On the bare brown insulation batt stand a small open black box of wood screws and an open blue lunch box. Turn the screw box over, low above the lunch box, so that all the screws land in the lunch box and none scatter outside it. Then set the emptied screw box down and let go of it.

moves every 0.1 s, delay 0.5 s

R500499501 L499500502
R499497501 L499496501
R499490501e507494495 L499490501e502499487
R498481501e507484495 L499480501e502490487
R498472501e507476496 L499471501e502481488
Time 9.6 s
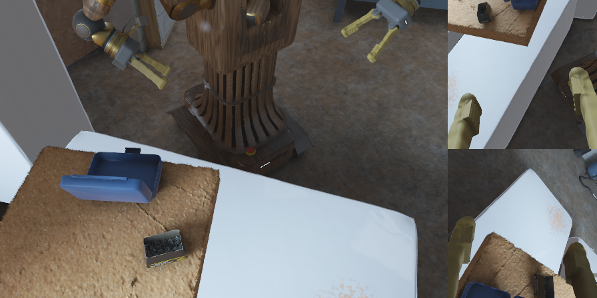C553 R462656426579557478506457410100e462567452 L583647445431566470462502592100e611578533

R498466501e509472499 L499466502e501478489
R499466502e509473498 L500466502e501478489
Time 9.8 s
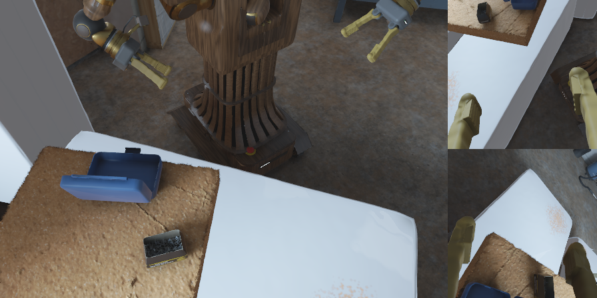C553 R462656426579557478506457410100e463567453 L583646445431566470462502592100e611578533

R499468502e509474497 L500468502e502479488
R499471501e508475495 L499471501e503480487
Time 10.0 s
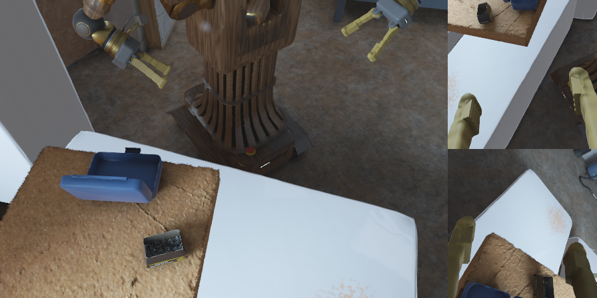C553 R462654426579557478506457410100e463565453 L583644445431566470462502592100e611576533

R499476501e505477492 L499476501e504482485
R499484501e504483490 L499483501e505488485
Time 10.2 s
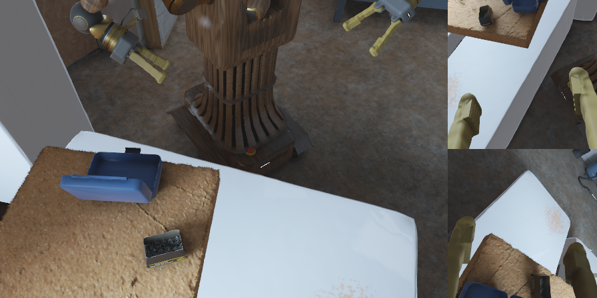C553 R461647426579557478506457410100e463560453 L583638445431566470462502592100e611571533

hold
R499497501
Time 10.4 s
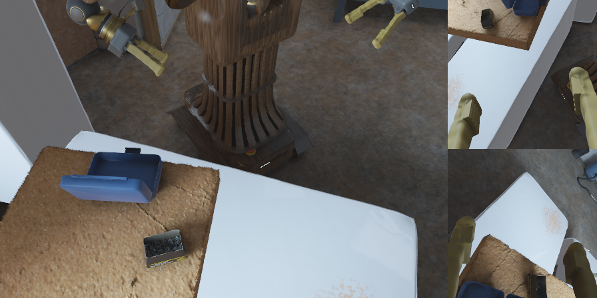C553 R462642426579557478506457410100e463555454 L583633445431566470462502592100e610566533

hold
hold
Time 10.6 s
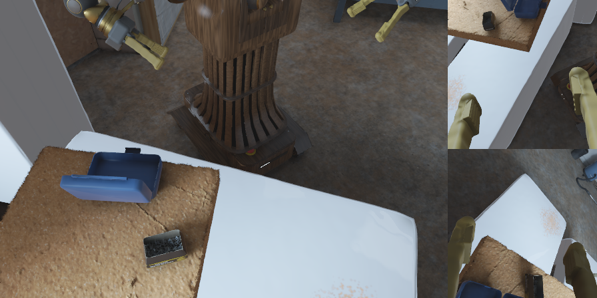C553 R462639426579557478506457410100e463551454 L583629445431566470462502592100e610561533

hold
hold
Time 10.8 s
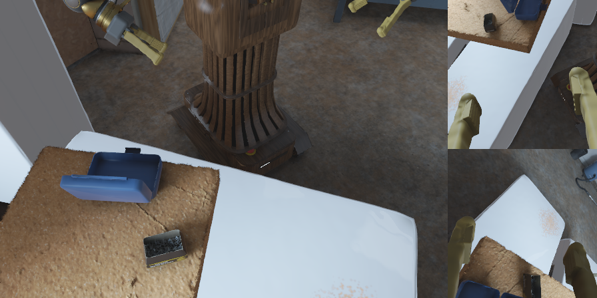C553 R462637426579557478506457410100e462548453 L583628445431566470462502592100e611559533

hold
hold
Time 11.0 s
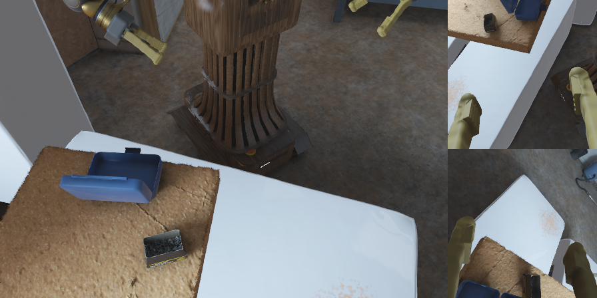C553 R462637426579557478506457410100e462548452 L583628445431566470462502592100e611559533

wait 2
R499503497501501500500
R499508491503503500500
R500516482506507501500
R502523474509510501500
R503531466513514502500
R504537459515518503500e523528464
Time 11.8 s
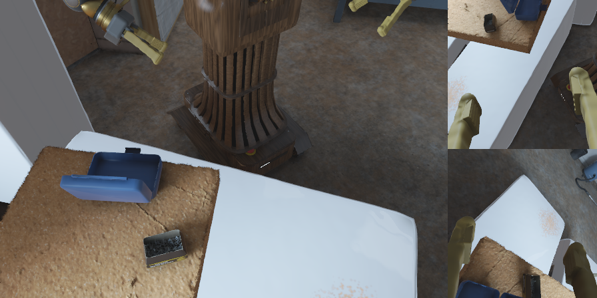C553 R462637426579557478506457410100e462548452 L583627445431566470462502592100e611558533

R505541454518522504500e529531464
R505543450518525505500e533533466
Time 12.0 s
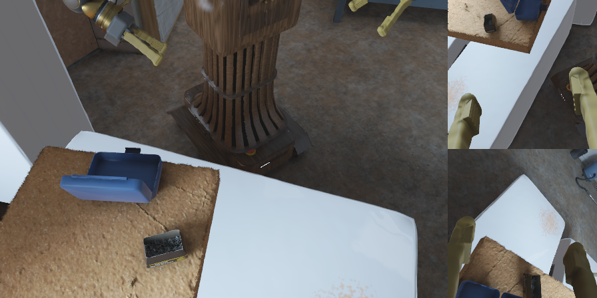C553 R462638424579557478505459409100e462549450 L583627445431566470462502592100e611558533

R506544449518527506500e535534470
R505544448517529506500e536535473
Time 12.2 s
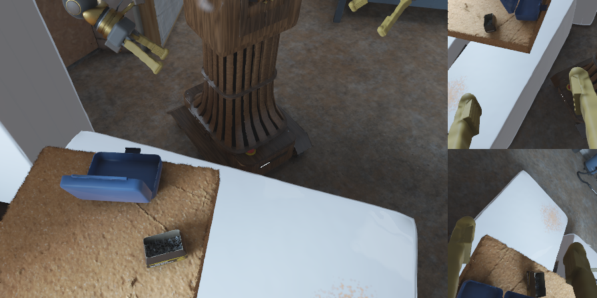C553 R462642419577559477500464407100e464552446 L583627445431566470462502592100e611558533

R506545448516530507500
R505545447515531507460
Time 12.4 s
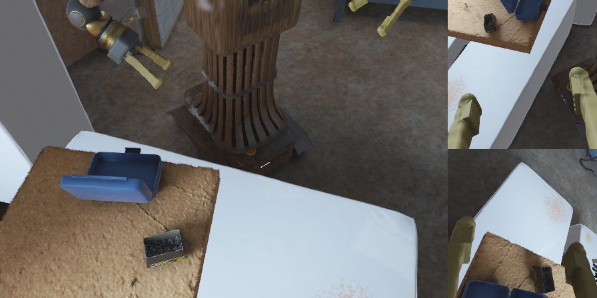C553 R463648413574563475491472404100e467556441 L583627445431566470462502592100e611558533

R506545447513531507460
R505545446511532507460e535541481
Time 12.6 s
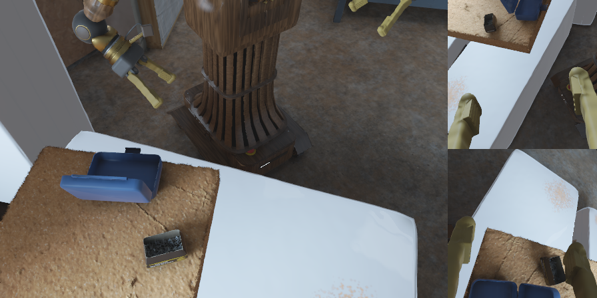C553 R464655404569567473479482404100e471561436 L583627445431566470462502592100e611558533

R506546446507533507460e534545482
R506548446505533506478e532548483
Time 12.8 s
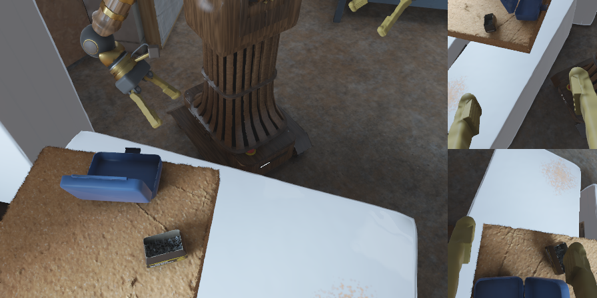C553 R465665394559574469461492408100e476566432 L583627445431566470462502592100e611558533

R506548449501533505500e528549485
R505547452499531503500e523550486
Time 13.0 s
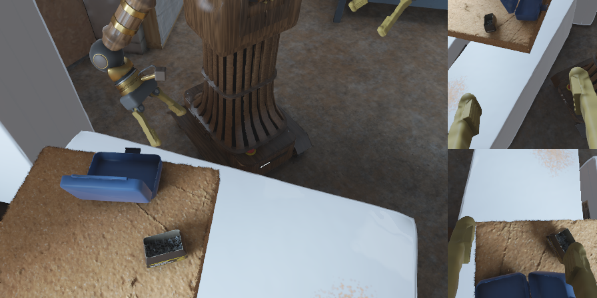C553 R466672385551579466447498415081e480571429 L583627445431566470462502592100e611558533

R504543458496528502500
R503539465495525500500
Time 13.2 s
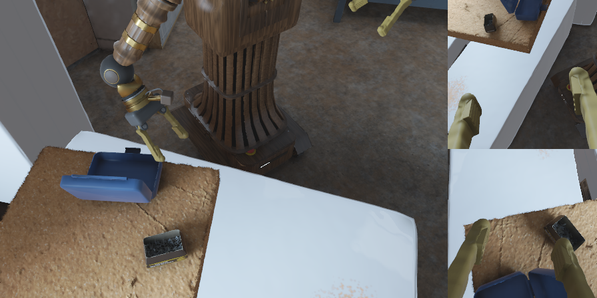C553 R467678379544582463436500423051e485576427 L583627445431566470462502592100e611558533

R503534473494521499500
R502529480495517499500
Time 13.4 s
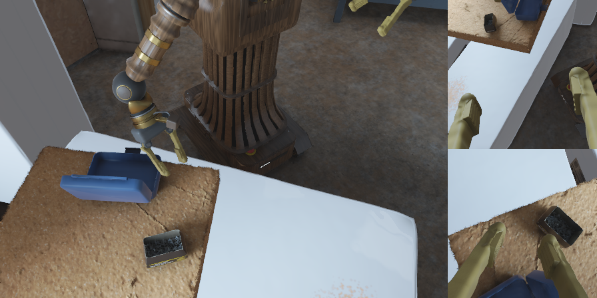C553 R468685370534585459423500436039e489583424 L583627445431566470462502592100e611558533

R502523487495512499500
R500517492496508499500
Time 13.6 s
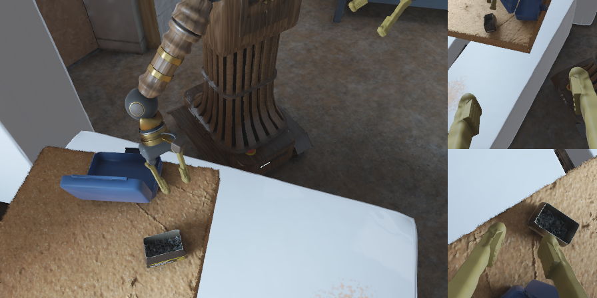C553 R469695360523585452412497453039e491590422 L583627445431566470462502592100e611558533

R500510496
R500505499
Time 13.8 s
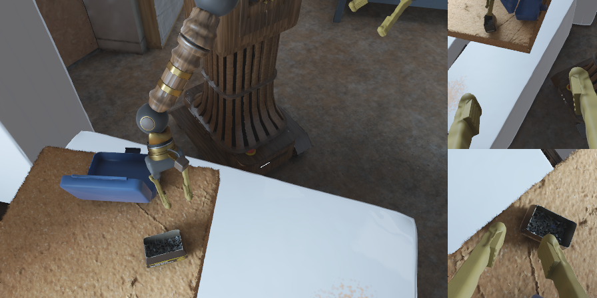C553 R470700356518584448408497462039e493596421 L583627445431566470462502592100e611558533

hold
hold
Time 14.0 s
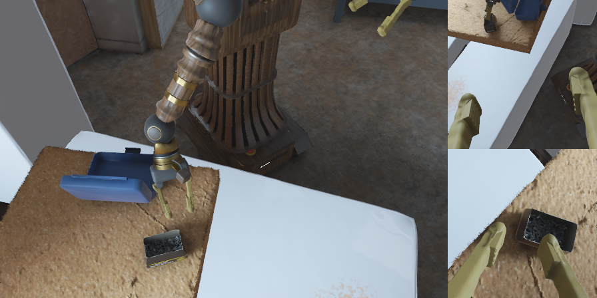C553 R470705352513582444404496472039e494601420 L583627445431566470462502592100e611558533

hold
hold
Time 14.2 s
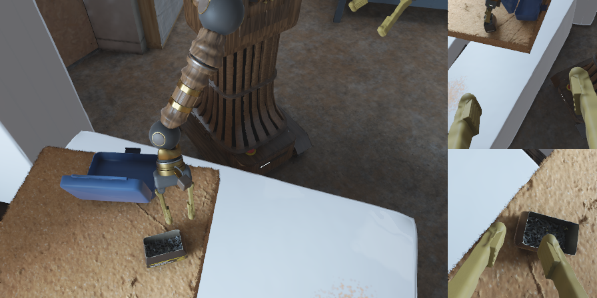C553 R470708351512581442403497475039e495603420 L583627445431566470462502592100e611558533

hold
R499499502
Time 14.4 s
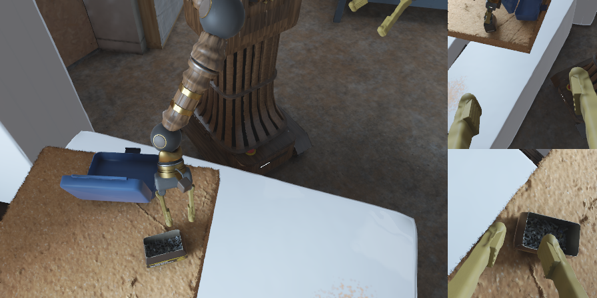C553 R470708351512580442403497476039e495604420 L583627445431566470462502592100e611558533

R499498503
hold
hold
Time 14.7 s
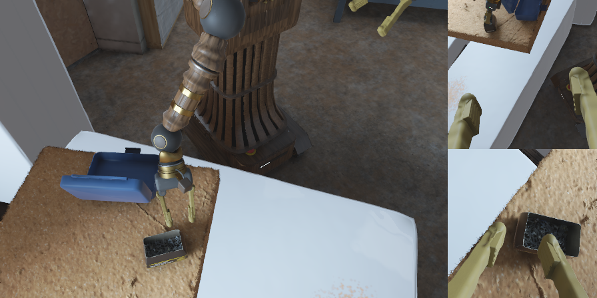C553 R470708351512580442403496476039e495604420 L583627445431566470462502592100e611558533

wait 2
R500507498500501500500
R500514493
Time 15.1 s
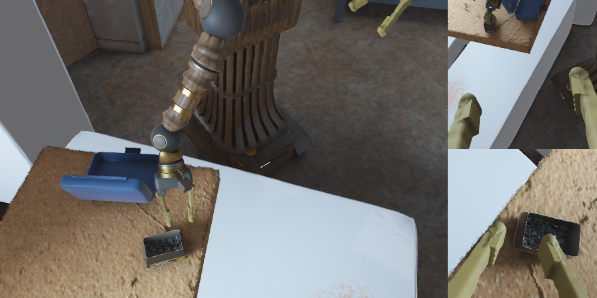C553 R470708351512580442403496476039e495604420 L583627445431566470462502592100e611558533

R501523489e494532493
R501528487
R501529489
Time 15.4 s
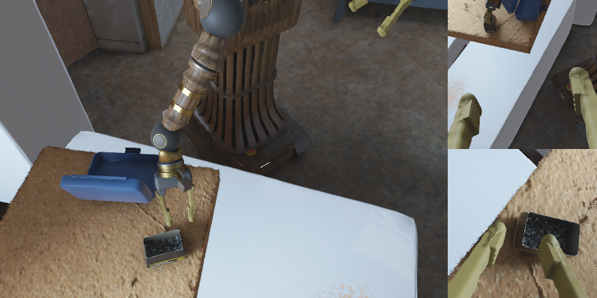C553 R470708351512580442403496476039e495604420 L583627445431566470462502592100e611558533

R501526491
R501520494
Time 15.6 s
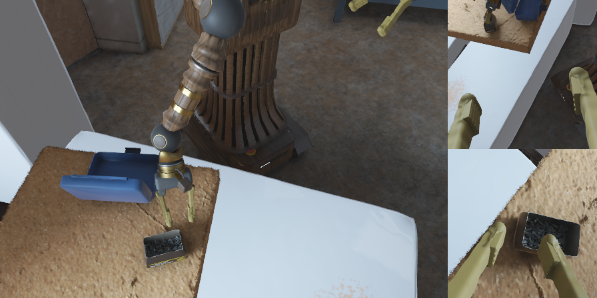C553 R470710349511580442403496476039e495605419 L583627445431566470462502592100e611558533

R501515496
hold
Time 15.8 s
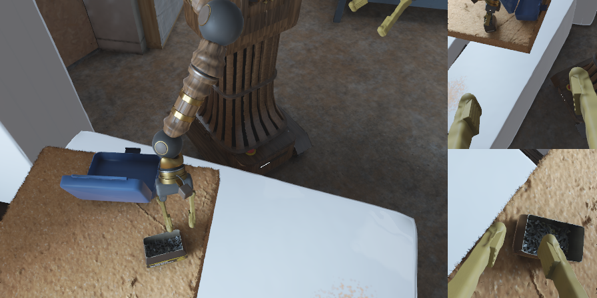C553 R471715347511581442403496476039e494610418 L583627445431566470462502592100e611558533

hold
hold
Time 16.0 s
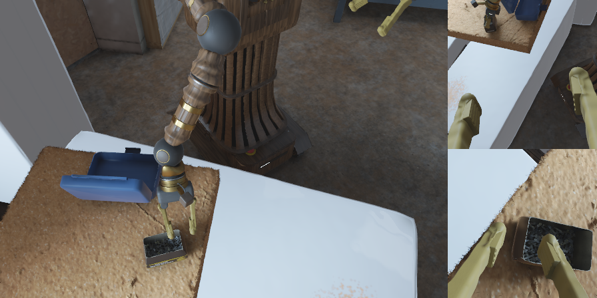C553 R471718345511581442403496477039e493614418 L583627445431566470462502592100e611558533

R500500503501500500461
hold
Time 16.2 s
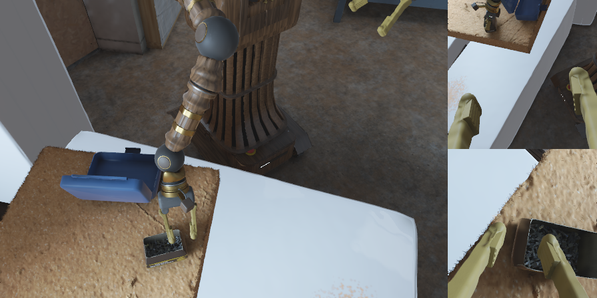C553 R471722344511580442403496477039e492617417 L583627445431566470462502592100e611558533

hold
hold
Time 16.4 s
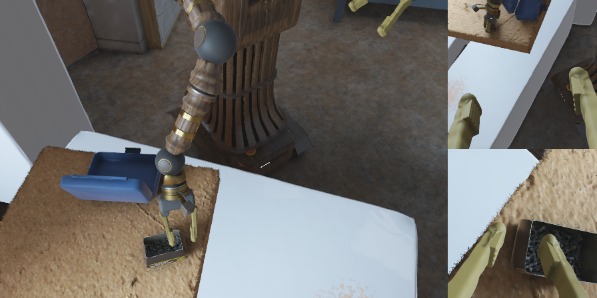C553 R471722344511580441403496477039e491618417 L583627445431566470462502592100e611558533

hold
hold
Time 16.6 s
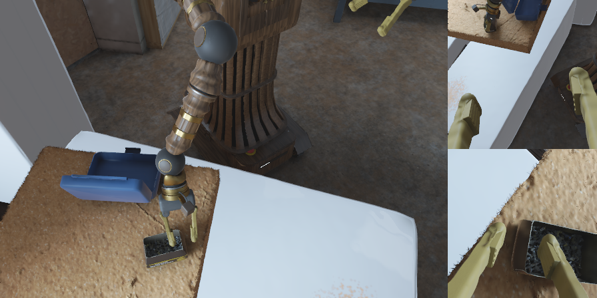C553 R471722344511580442403496477039e491618417 L583627445431566470462502592100e611558533

hold
hold
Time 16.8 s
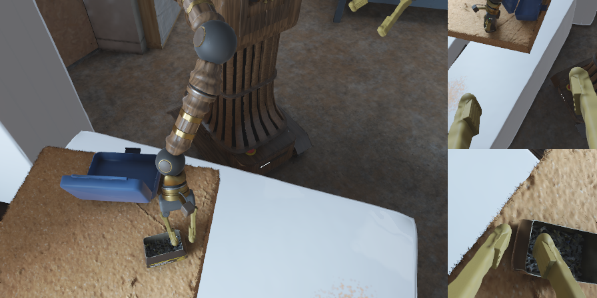C553 R471722344511581442403496477002e491618417 L583627445431566470462502592100e611558533

hold
R500491502
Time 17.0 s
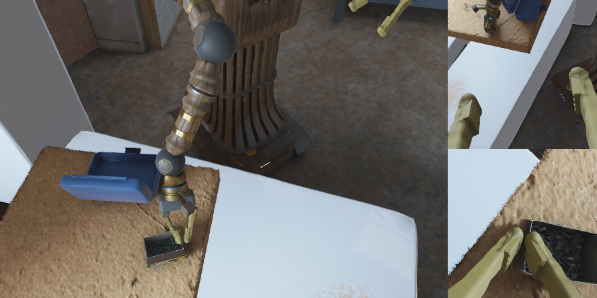C553 R471722344511581442403496477002e491618417 L583627445431566470462502592100e611558533

R500481503
R501466504
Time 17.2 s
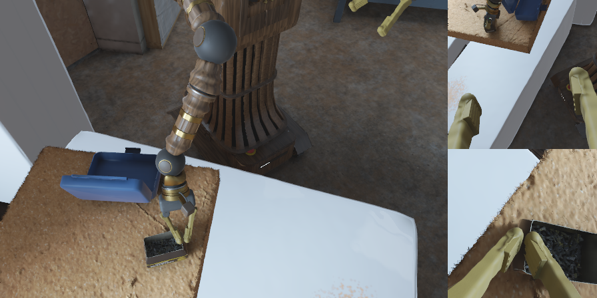C553 R471722344511581442403496477002e491618417 L583627445431566470462502592100e611558533

R501452505500499500500e504466504
R501439508500498500500e505454508
R501430512500496499500e501445511
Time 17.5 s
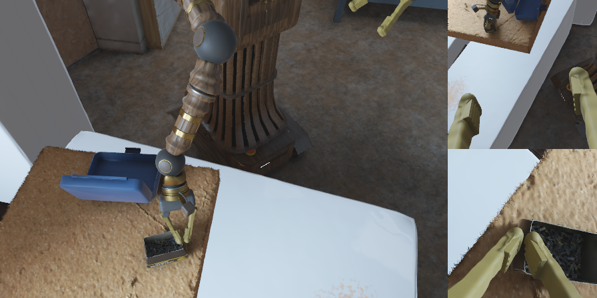C553 R471722344511581442403496477002e491618417 L583627445431566470462502592100e611558533

R500425516500494498500
R499424521500491496500
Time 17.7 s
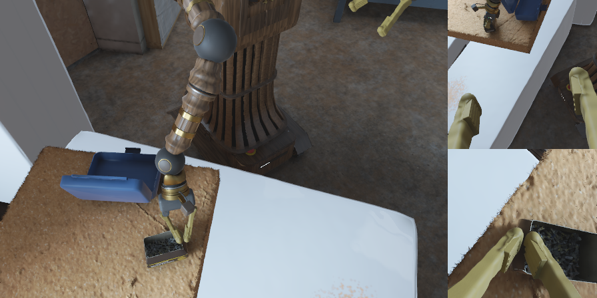C553 R471719344511581442403497477002e491614417 L583627445431566470462502592100e611558533

R497426526500488492500e477441517 L499500502
R496428533501484487500e469445518
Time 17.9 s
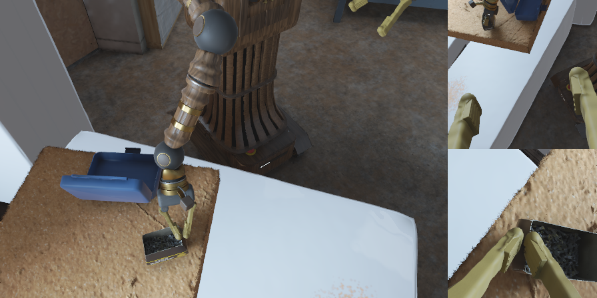C553 R472709345511581442403497476002e493606418 L583627445431566470462502592100e611559533

R494432540502481484500
R492436547503479483500
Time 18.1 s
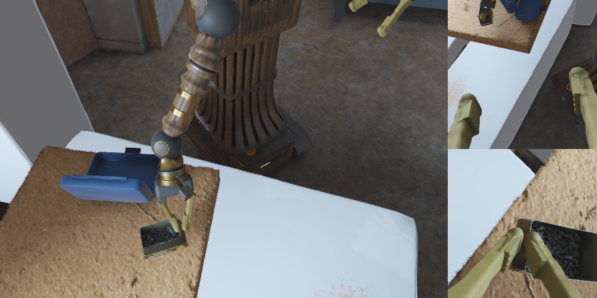C553 R472700346513581442403497474002e492595421 L583627445431566470462502592100e611558533

R488445555505479483500e460465518
R485454563506481482500e462473516
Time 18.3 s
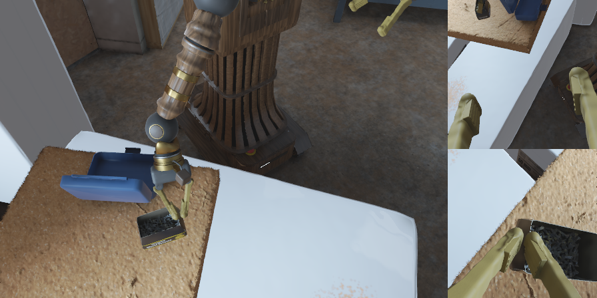C553 R472688349517580443405499470002e489584424 L583627445431566470462502592100e611558533

R481468569508486482500e463482513
R478482572509491481500e462489508
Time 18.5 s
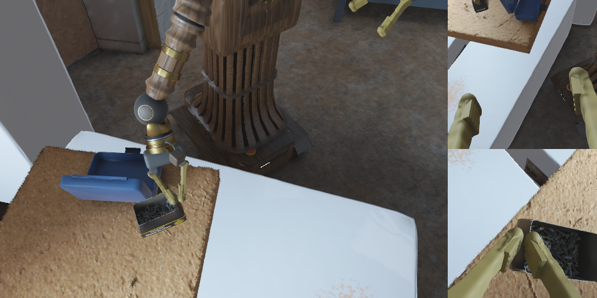C553 R471674355531578446409508459002e483574428 L583628445431566470462502592100e611558533

R475501571510498481500e458501500
R474519567511504480500e453513491
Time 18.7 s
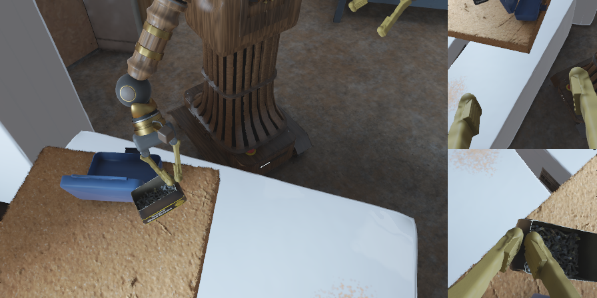C553 R469664363544576452416517449002e475566432 L583628445431566470462502592100e611558533

R475537558511509481500
R476550547511510482500
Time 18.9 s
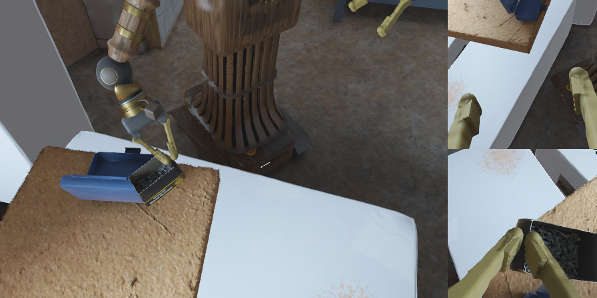C553 R468659371553573458421525444002e469561435 L583628445431566470462502592100e611558533

R479558535510509484500
R482559524508506487500
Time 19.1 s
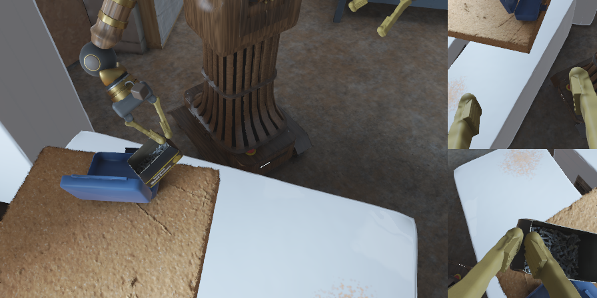C553 R464657382562570464427536442002e462560437 L583628445431566470462502592100e611559533

R486554515506503490500
R490546509505502492500e469549486
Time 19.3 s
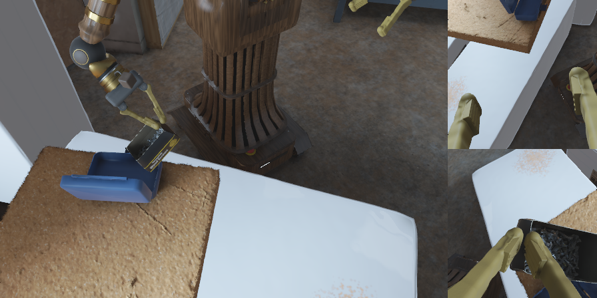C553 R460660393569564466430547446002e453562435 L583628445431566470462502592100e611559533

R492535505504501494500e479539490
R494525503e487529493
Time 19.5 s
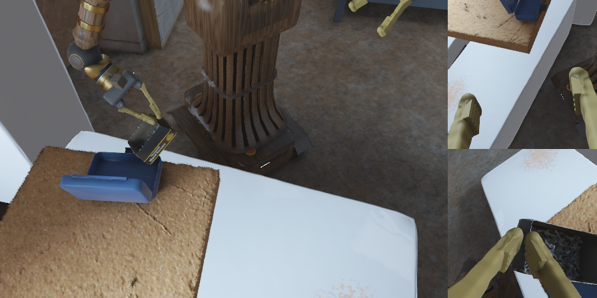C553 R456668400573559466432557454002e442570431 L583628445431566470462502592100e611559533

R496514502501500498500
hold
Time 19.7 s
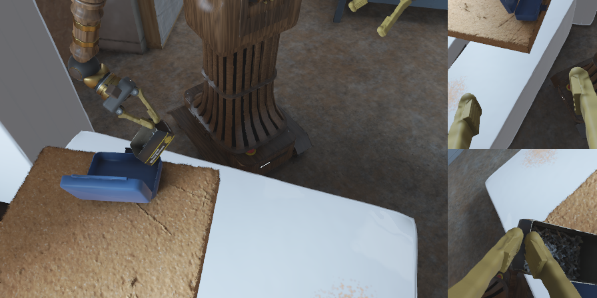C553 R454678403576555466435564458002e434579429 L583628445431566470462502592100e611559533

hold
hold
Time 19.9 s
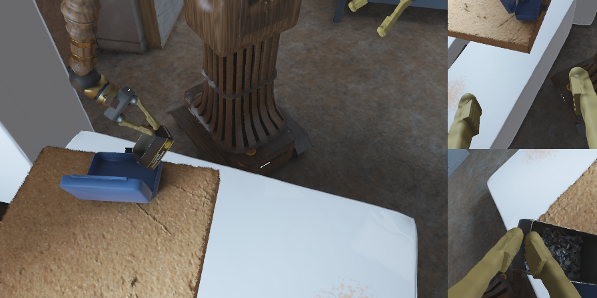C553 R452685404579552467438568461002e429586427 L583627445431566470462502592100e611558533

hold
hold
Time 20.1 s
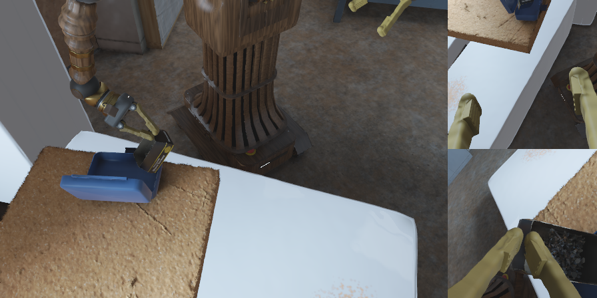C553 R451690405580551468440570462002e427590426 L583627445431566470462502592100e611558533

hold
hold
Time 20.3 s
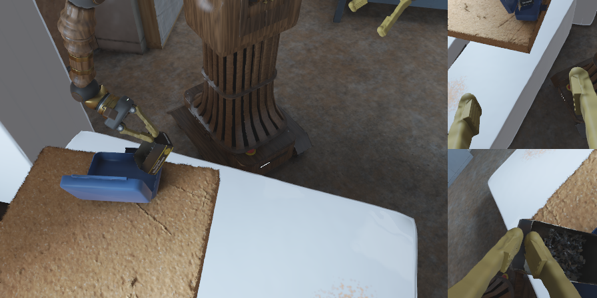C553 R451691405580551468440570462002e427590426 L583628445431566470462502592100e611558533

hold
hold
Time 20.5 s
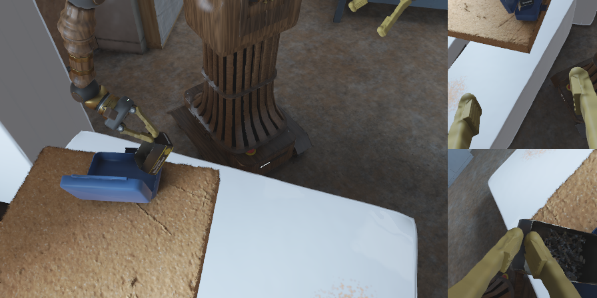C553 R451691405580551468440570462002e427590426 L583628445431566470462502592100e611558533

R499499499502501497500
R498499498505503494500
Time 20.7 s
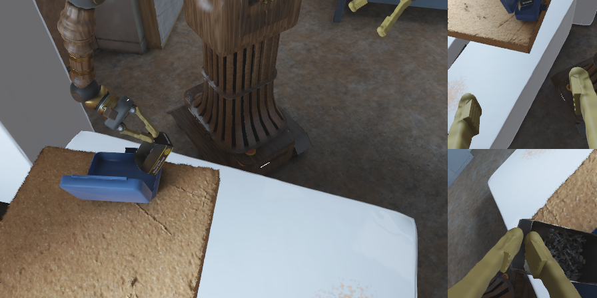C553 R451691405580551468440570462002e427590426 L583628445431566470462502592100e611558533

R496498495510505489500
R494497491514508485500
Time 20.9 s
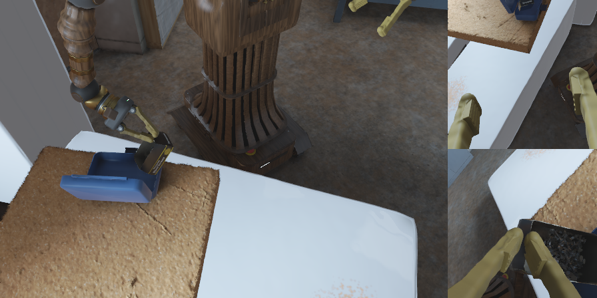C553 R451691405580551468440570462002e427590426 L583628445431566470462502592100e611558533

R490497486518512480500
R487497483520516477500
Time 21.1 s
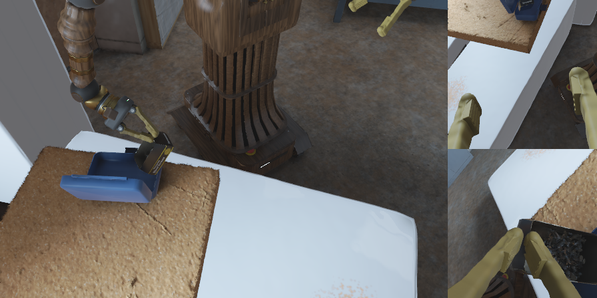C553 R451691405580551468440571463002e426590426 L583628445431566470462502592100e611558533

R484498481521518475500
R482499481521518474500
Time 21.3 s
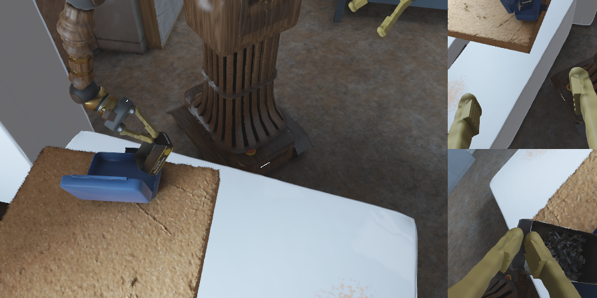C553 R450690404582547468444577469002e425592427 L583628445431566470462502592100e611558533

R481501483519516475500
R480502485517515476500
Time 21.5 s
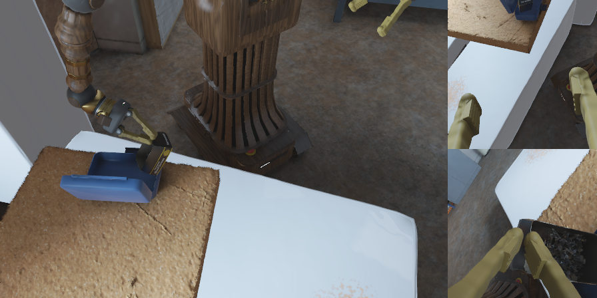C553 R449690401585541468452585481002e423594427 L583628445431566470462502592100e611558533

R480502489515513477500
R481501491513512478500
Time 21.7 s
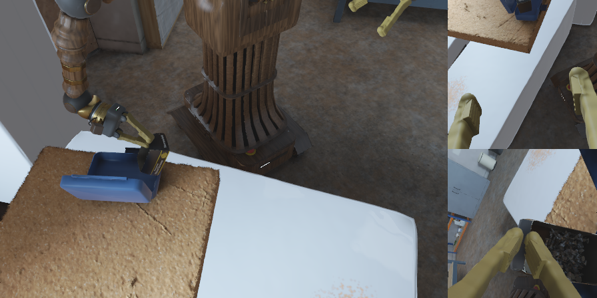C553 R447690398587533463463593496002e419598428 L583628445431566470462502592100e611558533

R481501492511511479500
R481501493510511480500
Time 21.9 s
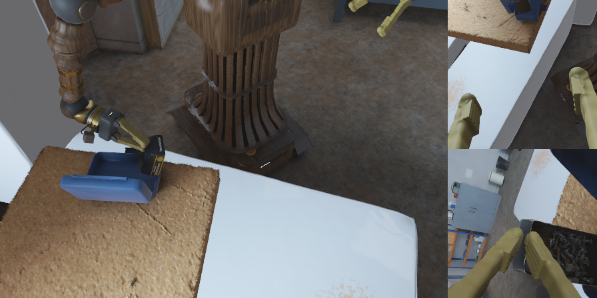C553 R444690395588527460473596507002e415603430 L583628445431566470462502592100e611558533

R481501495509511480500
R480501497508511480500
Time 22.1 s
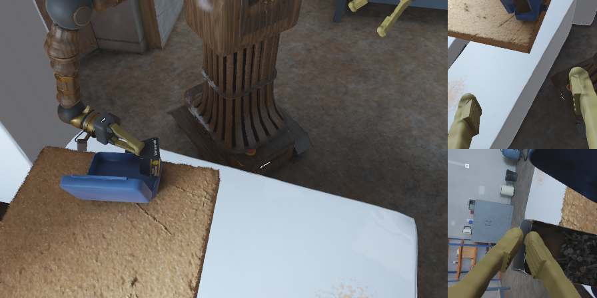C553 R441691393587518454490598519002e411608432 L583628445431566470462502592100e611558533

R480500498507511480500
R480500499506512480500
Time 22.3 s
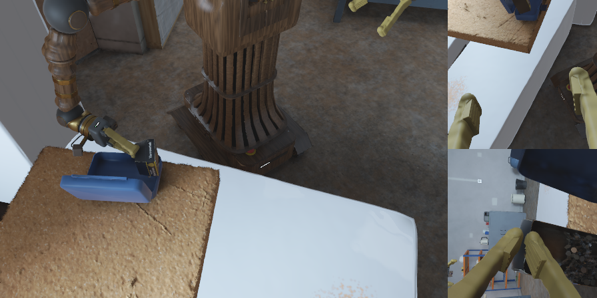C553 R438691392586512451500597524002e407613435 L583628445431566470462502592100e611558533

R481500500505512480500
R482500501504512479500
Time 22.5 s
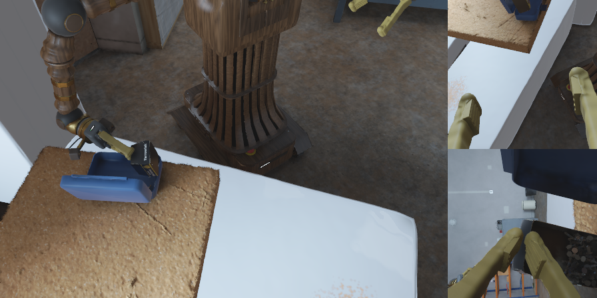C553 R435692390584504445515594530002e403617439 L583628445431566470462502592100e611558533

R482499502503512479500
R483498504502512479500
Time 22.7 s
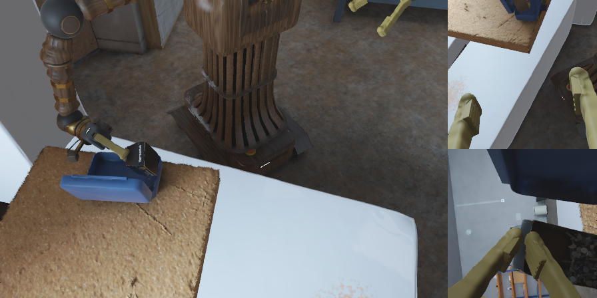C553 R431692389580497440527591532002e400621443 L583628445431566470462502592100e611558533

R483498505501513479500
R484498507500513479500
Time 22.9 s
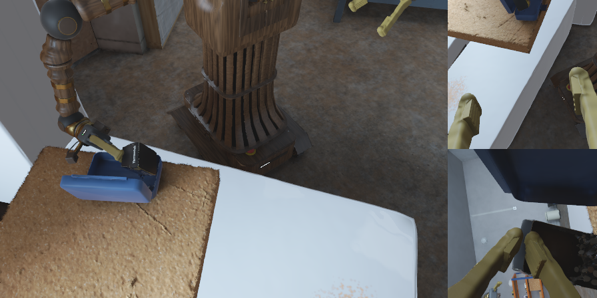C553 R428692389575490435539586533002e397625448 L583628445431566470462502592100e611558533

R486497508499513479500
R488496508498512481500
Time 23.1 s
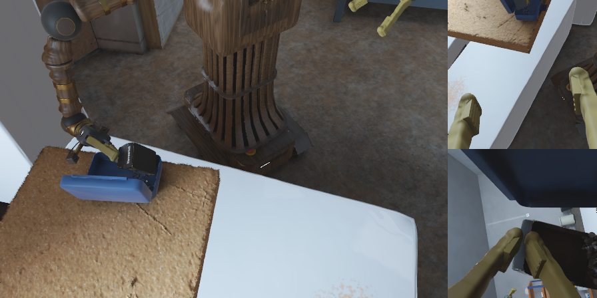C553 R426692389571485431548582532002e394630453 L583628445431566470462502592100e611558533

R491496508497510485500
R494496506497507489500
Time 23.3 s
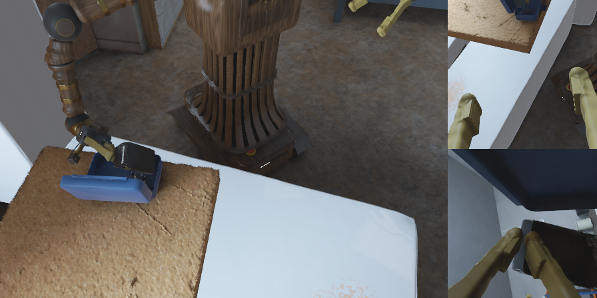C553 R423692390562476425562573528002e393634457 L583628445431566470462502592100e611558533

R496497504
R498498503499502497500
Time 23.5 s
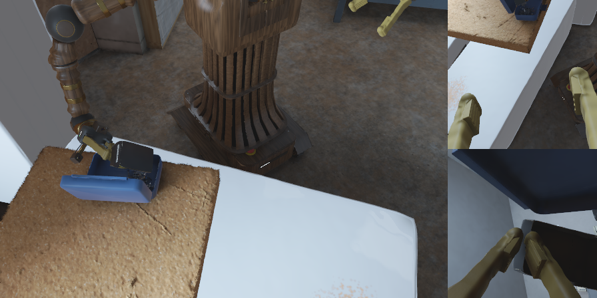C553 R421692391553469421572565522002e392637460 L583628445431566470462502592100e611558533

R499499502
hold
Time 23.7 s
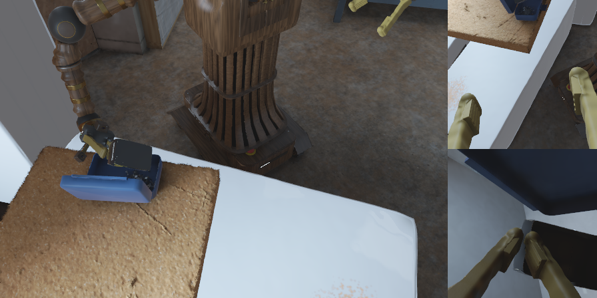C553 R419691392545463419579559517002e392640463 L583628445431566470462502592100e611558533

hold
R506498504501500502500
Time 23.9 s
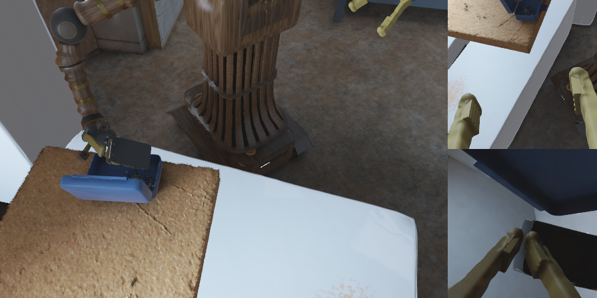C553 R419691392542461418581557515002e392642465 L583628445431566470462502592100e611558533

R513496507501501504500
R525492511502502508500
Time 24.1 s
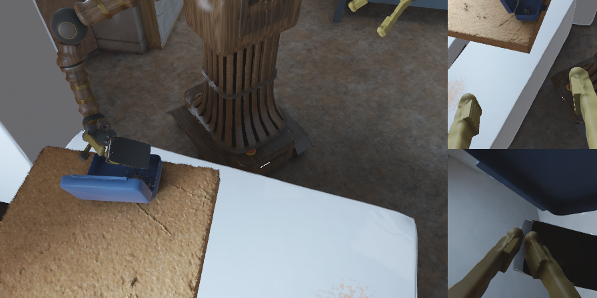C553 R419691393542461418581556514002e392642465 L583628445431566470462502592100e611558533

R536489513502502511500
R550486513503502516500
R561485512504501521500
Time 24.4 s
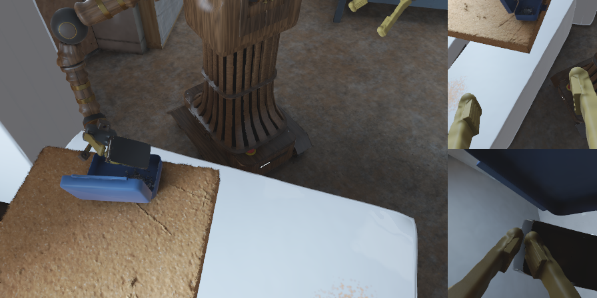C553 R419691393542461418581557514002e392642465 L583628445431566470462502592100e611558533

R571486505505499526500
R577488497505497530500
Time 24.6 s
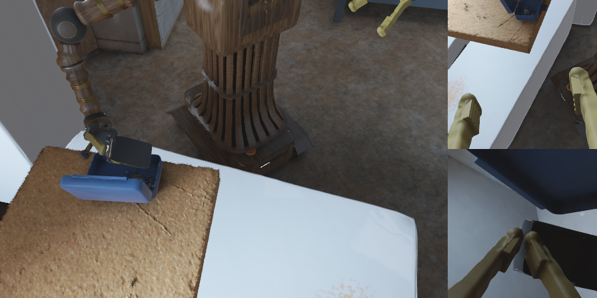C553 R422690394542463417579559514002e391639464 L583628445431566470462502592100e611558533

R578492483504494535500e553456435
R574496470503491539500e557454444
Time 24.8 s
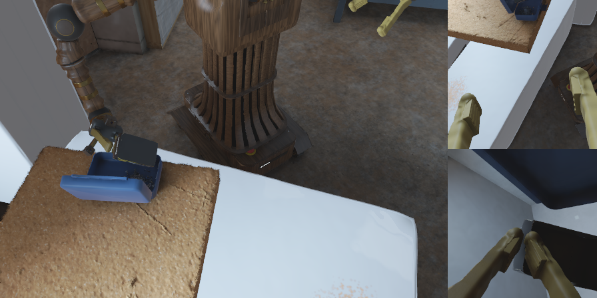C553 R427689396543467416576563514002e392633459 L583628445431566470462502592100e611558533

R564502456503488542500e561451452
R553509447502487544500e567450457
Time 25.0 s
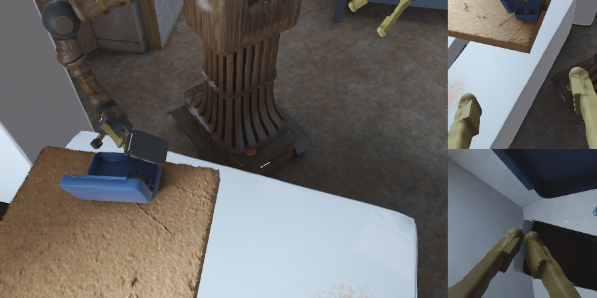C553 R437687397545474415568571514002e396626449 L583628445431566470462502592100e611558533

R540514440502487546500e573455463
R529519436501488546500e577464468
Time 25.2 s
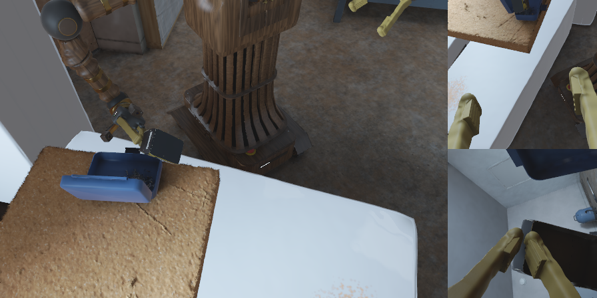C553 R449685396550484415555581518002e404619438 L583628445431566470462502592100e611558533

R519523437501489546500
R511525441501491545500
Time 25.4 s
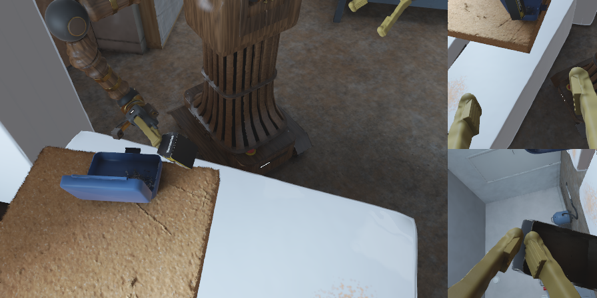C553 R464685389558501419530593522002e413611430 L583628445431566470462502592100e611558533

R504525449501493545500
R500524458502494544500
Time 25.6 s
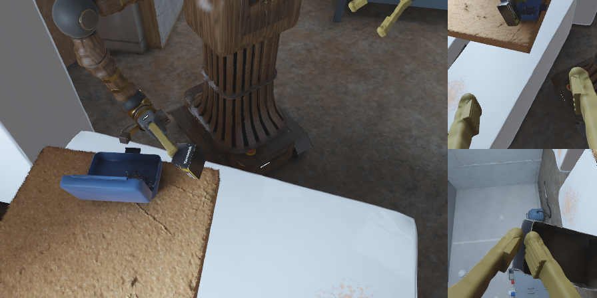C553 R470687382562513422510597524002e424604424 L583628445431566470462502592100e611558533

R497522467503495543500e578500491
R495520473504496542500e578508494
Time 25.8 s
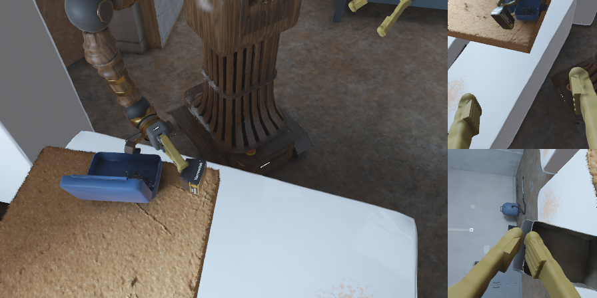C553 R475690372562529427484596524002e435598420 L583628445431566470462502592100e611558533

R493519477504496539500e575514498
R493519480504497537500e568522500
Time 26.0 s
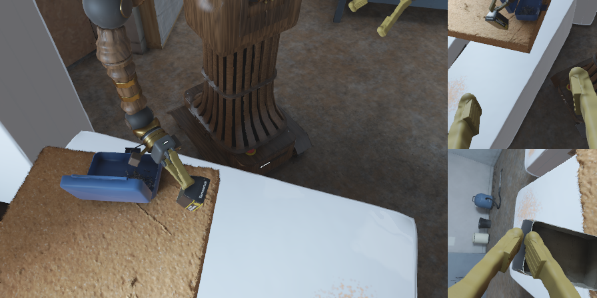C553 R477694362557544430459589522002e446595417 L583628445431566470462502592100e611558533

R493519483504497533500e558528501
R494518485504497530500
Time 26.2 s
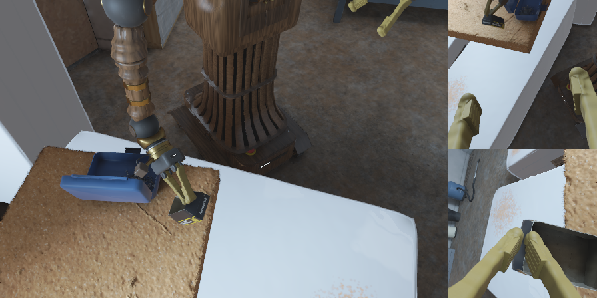C553 R477698356547557432438576521002e457594416 L583628445431566470462502592100e611558533

R494519486503497526500
R494521487503496523500
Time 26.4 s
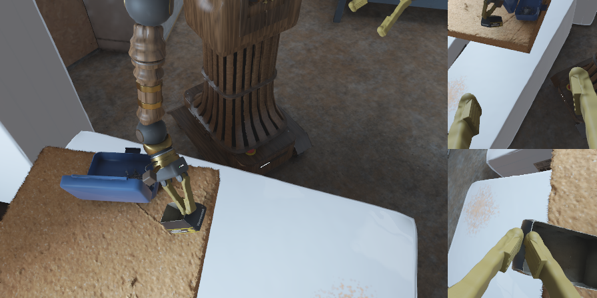C553 R476702351534568435422559521002e468594416 L583628445431566470462502592100e611558533

R494523488502496518500
R494524489502496513500
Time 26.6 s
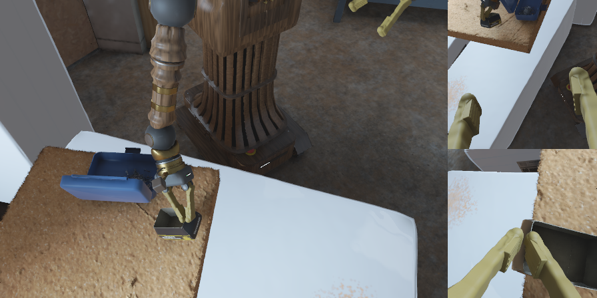C553 R475706347518576437409538520002e478596416 L583628445431566470462502592100e611558533

R494525492501497508500
R496524494
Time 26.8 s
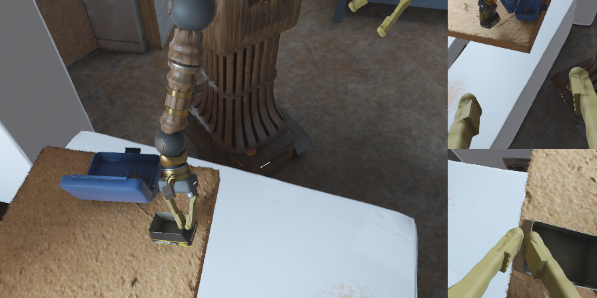C553 R474709344507579439404523519002e485600417 L583628445431566470462502592100e611558533

R497520498
R498515500
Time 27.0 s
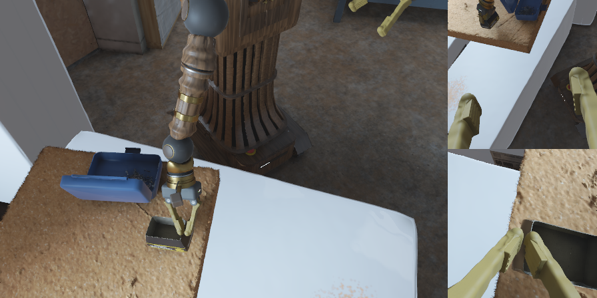C553 R473712342499580441402511517002e489605417 L583628445431566470462502592100e611558533

R499509502
R499505502500500500533
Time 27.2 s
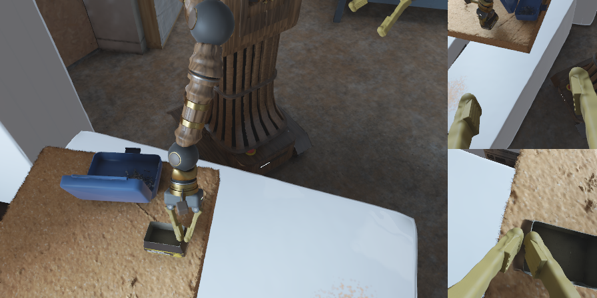C553 R472716340496581441401506515002e489610417 L583628445431566470462502592100e611558533

hold
R500500503
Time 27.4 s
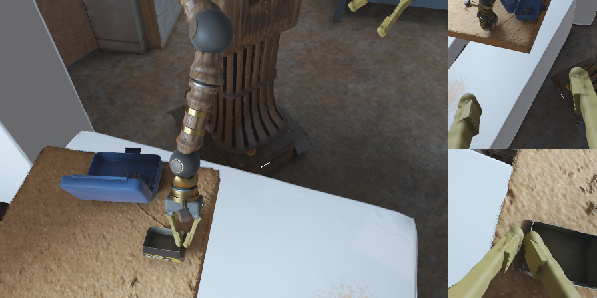C553 R472719339495581441401504514002e489614416 L583628445431566470462502592100e611558533

hold
R501499504
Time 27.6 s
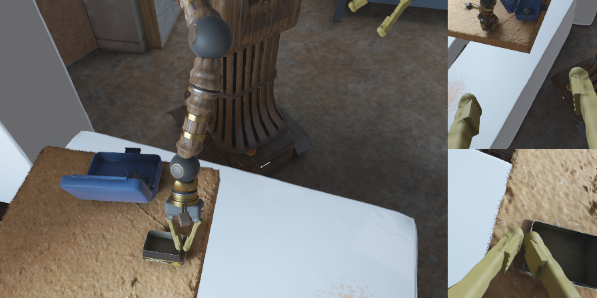C553 R471722338495581441401504514002e489616416 L583628445431566470462502592100e611558533

R501493506
R501486508
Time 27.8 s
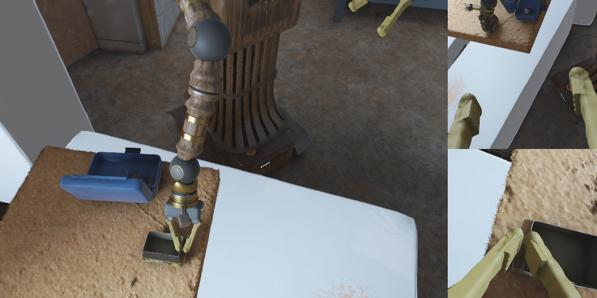C553 R471722338495581441401504514015e488617416 L583628445431566470462502592100e611558533

R501474513
R501464517500500500540
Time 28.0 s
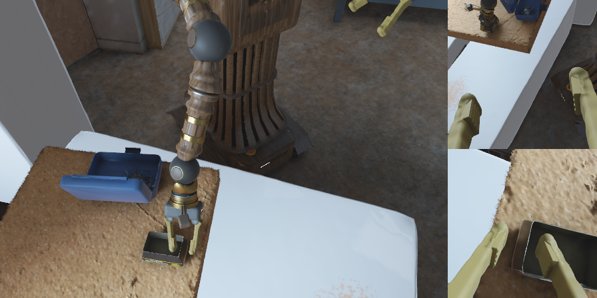C553 R471723338495581441401504514039e488617416 L583628445431566470462502592100e611558533

R502456521500500500540
R502452522500500500540
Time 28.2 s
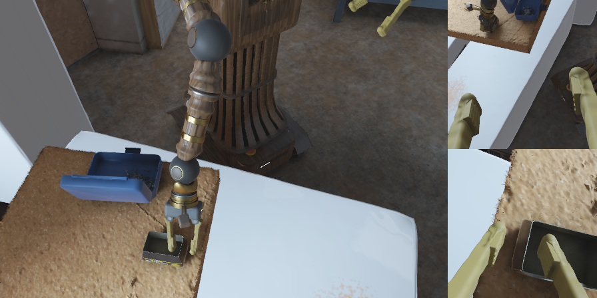C553 R471722338495581441401504514039e489616416 L583628445431566470462502592100e611558533

R502454521500500499540
R501460519500500500524
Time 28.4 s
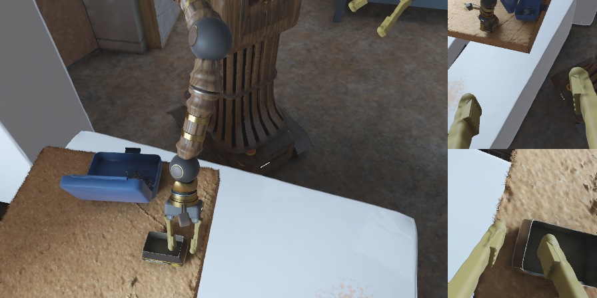C553 R471719339495581441401504514039e490613417 L583628445431566470462502592100e611558533

R501469515
R501478512
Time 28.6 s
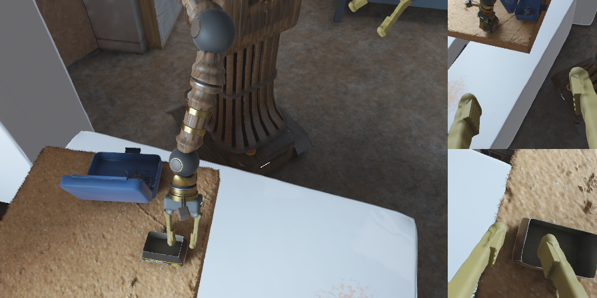C553 R472712342495580441401504514056e492606418 L583628445431566470462502592100e611558533

R500487508
hold
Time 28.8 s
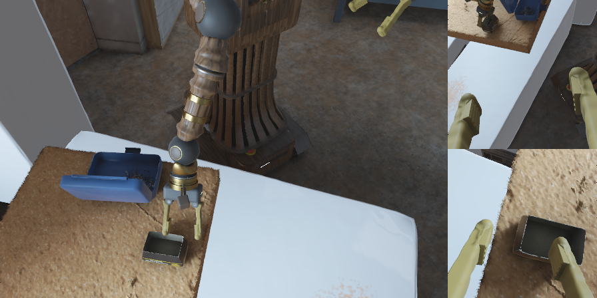C553 R472704345495580441401504514095e494598421 L583628445431566470462502592100e611558533

hold
hold
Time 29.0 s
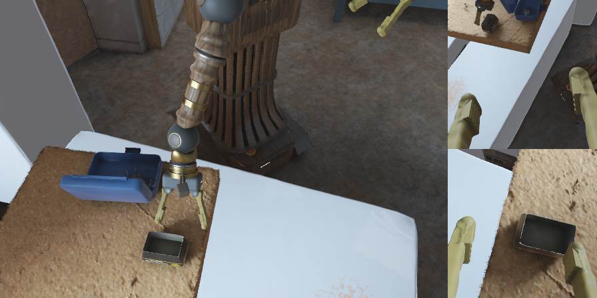C553 R472699348495580441401504514100e495593423 L583628445431566470462502592100e611558533

hold
hold
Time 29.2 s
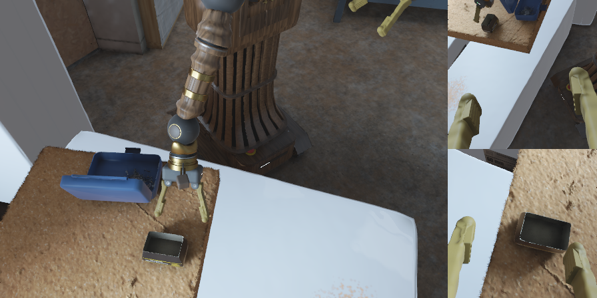C553 R472696349495580441401504514100e495590424 L583628445431566470462502592100e611558533

hold
hold
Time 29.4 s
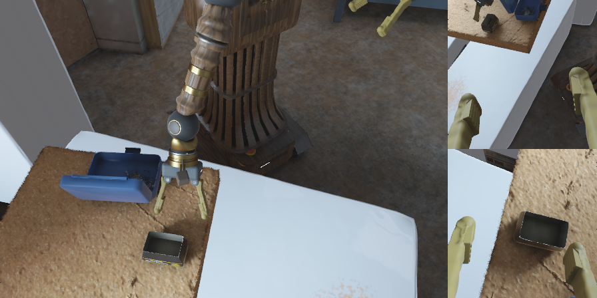C553 R472695349495580441401504514100e495589424 L583628445431566470462502592100e611558533

hold
hold
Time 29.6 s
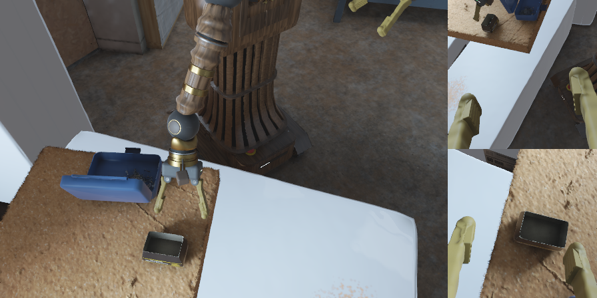C553 R472695349495580441401504515100e495589424 L583628445431566470462502592100e611558533

hold
hold
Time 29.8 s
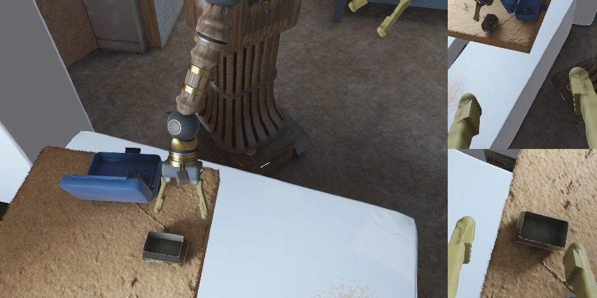C553 R472695349495580441401504515100e495589424 L583628445431566470462502592100e611558533

hold
hold
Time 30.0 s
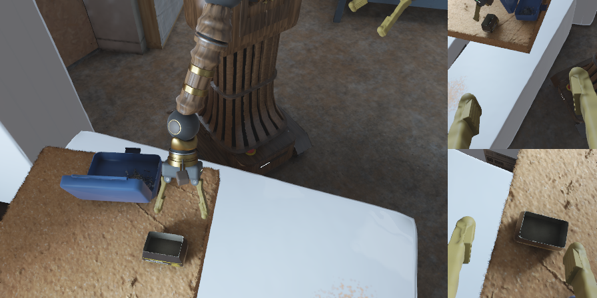C553 R472695349495580441401504515100e495589424 L583628445431566470462502592100e611558533

hold
hold
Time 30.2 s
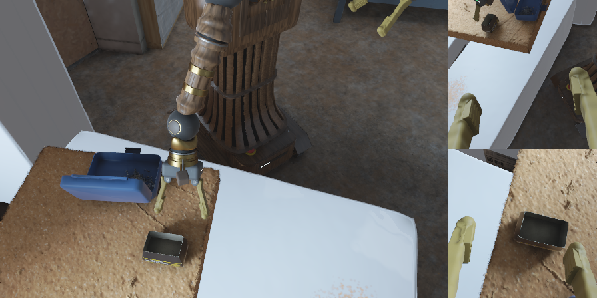C553 R472695349495580441401504515100e495589424 L583628445431566470462502592100e611558533

done
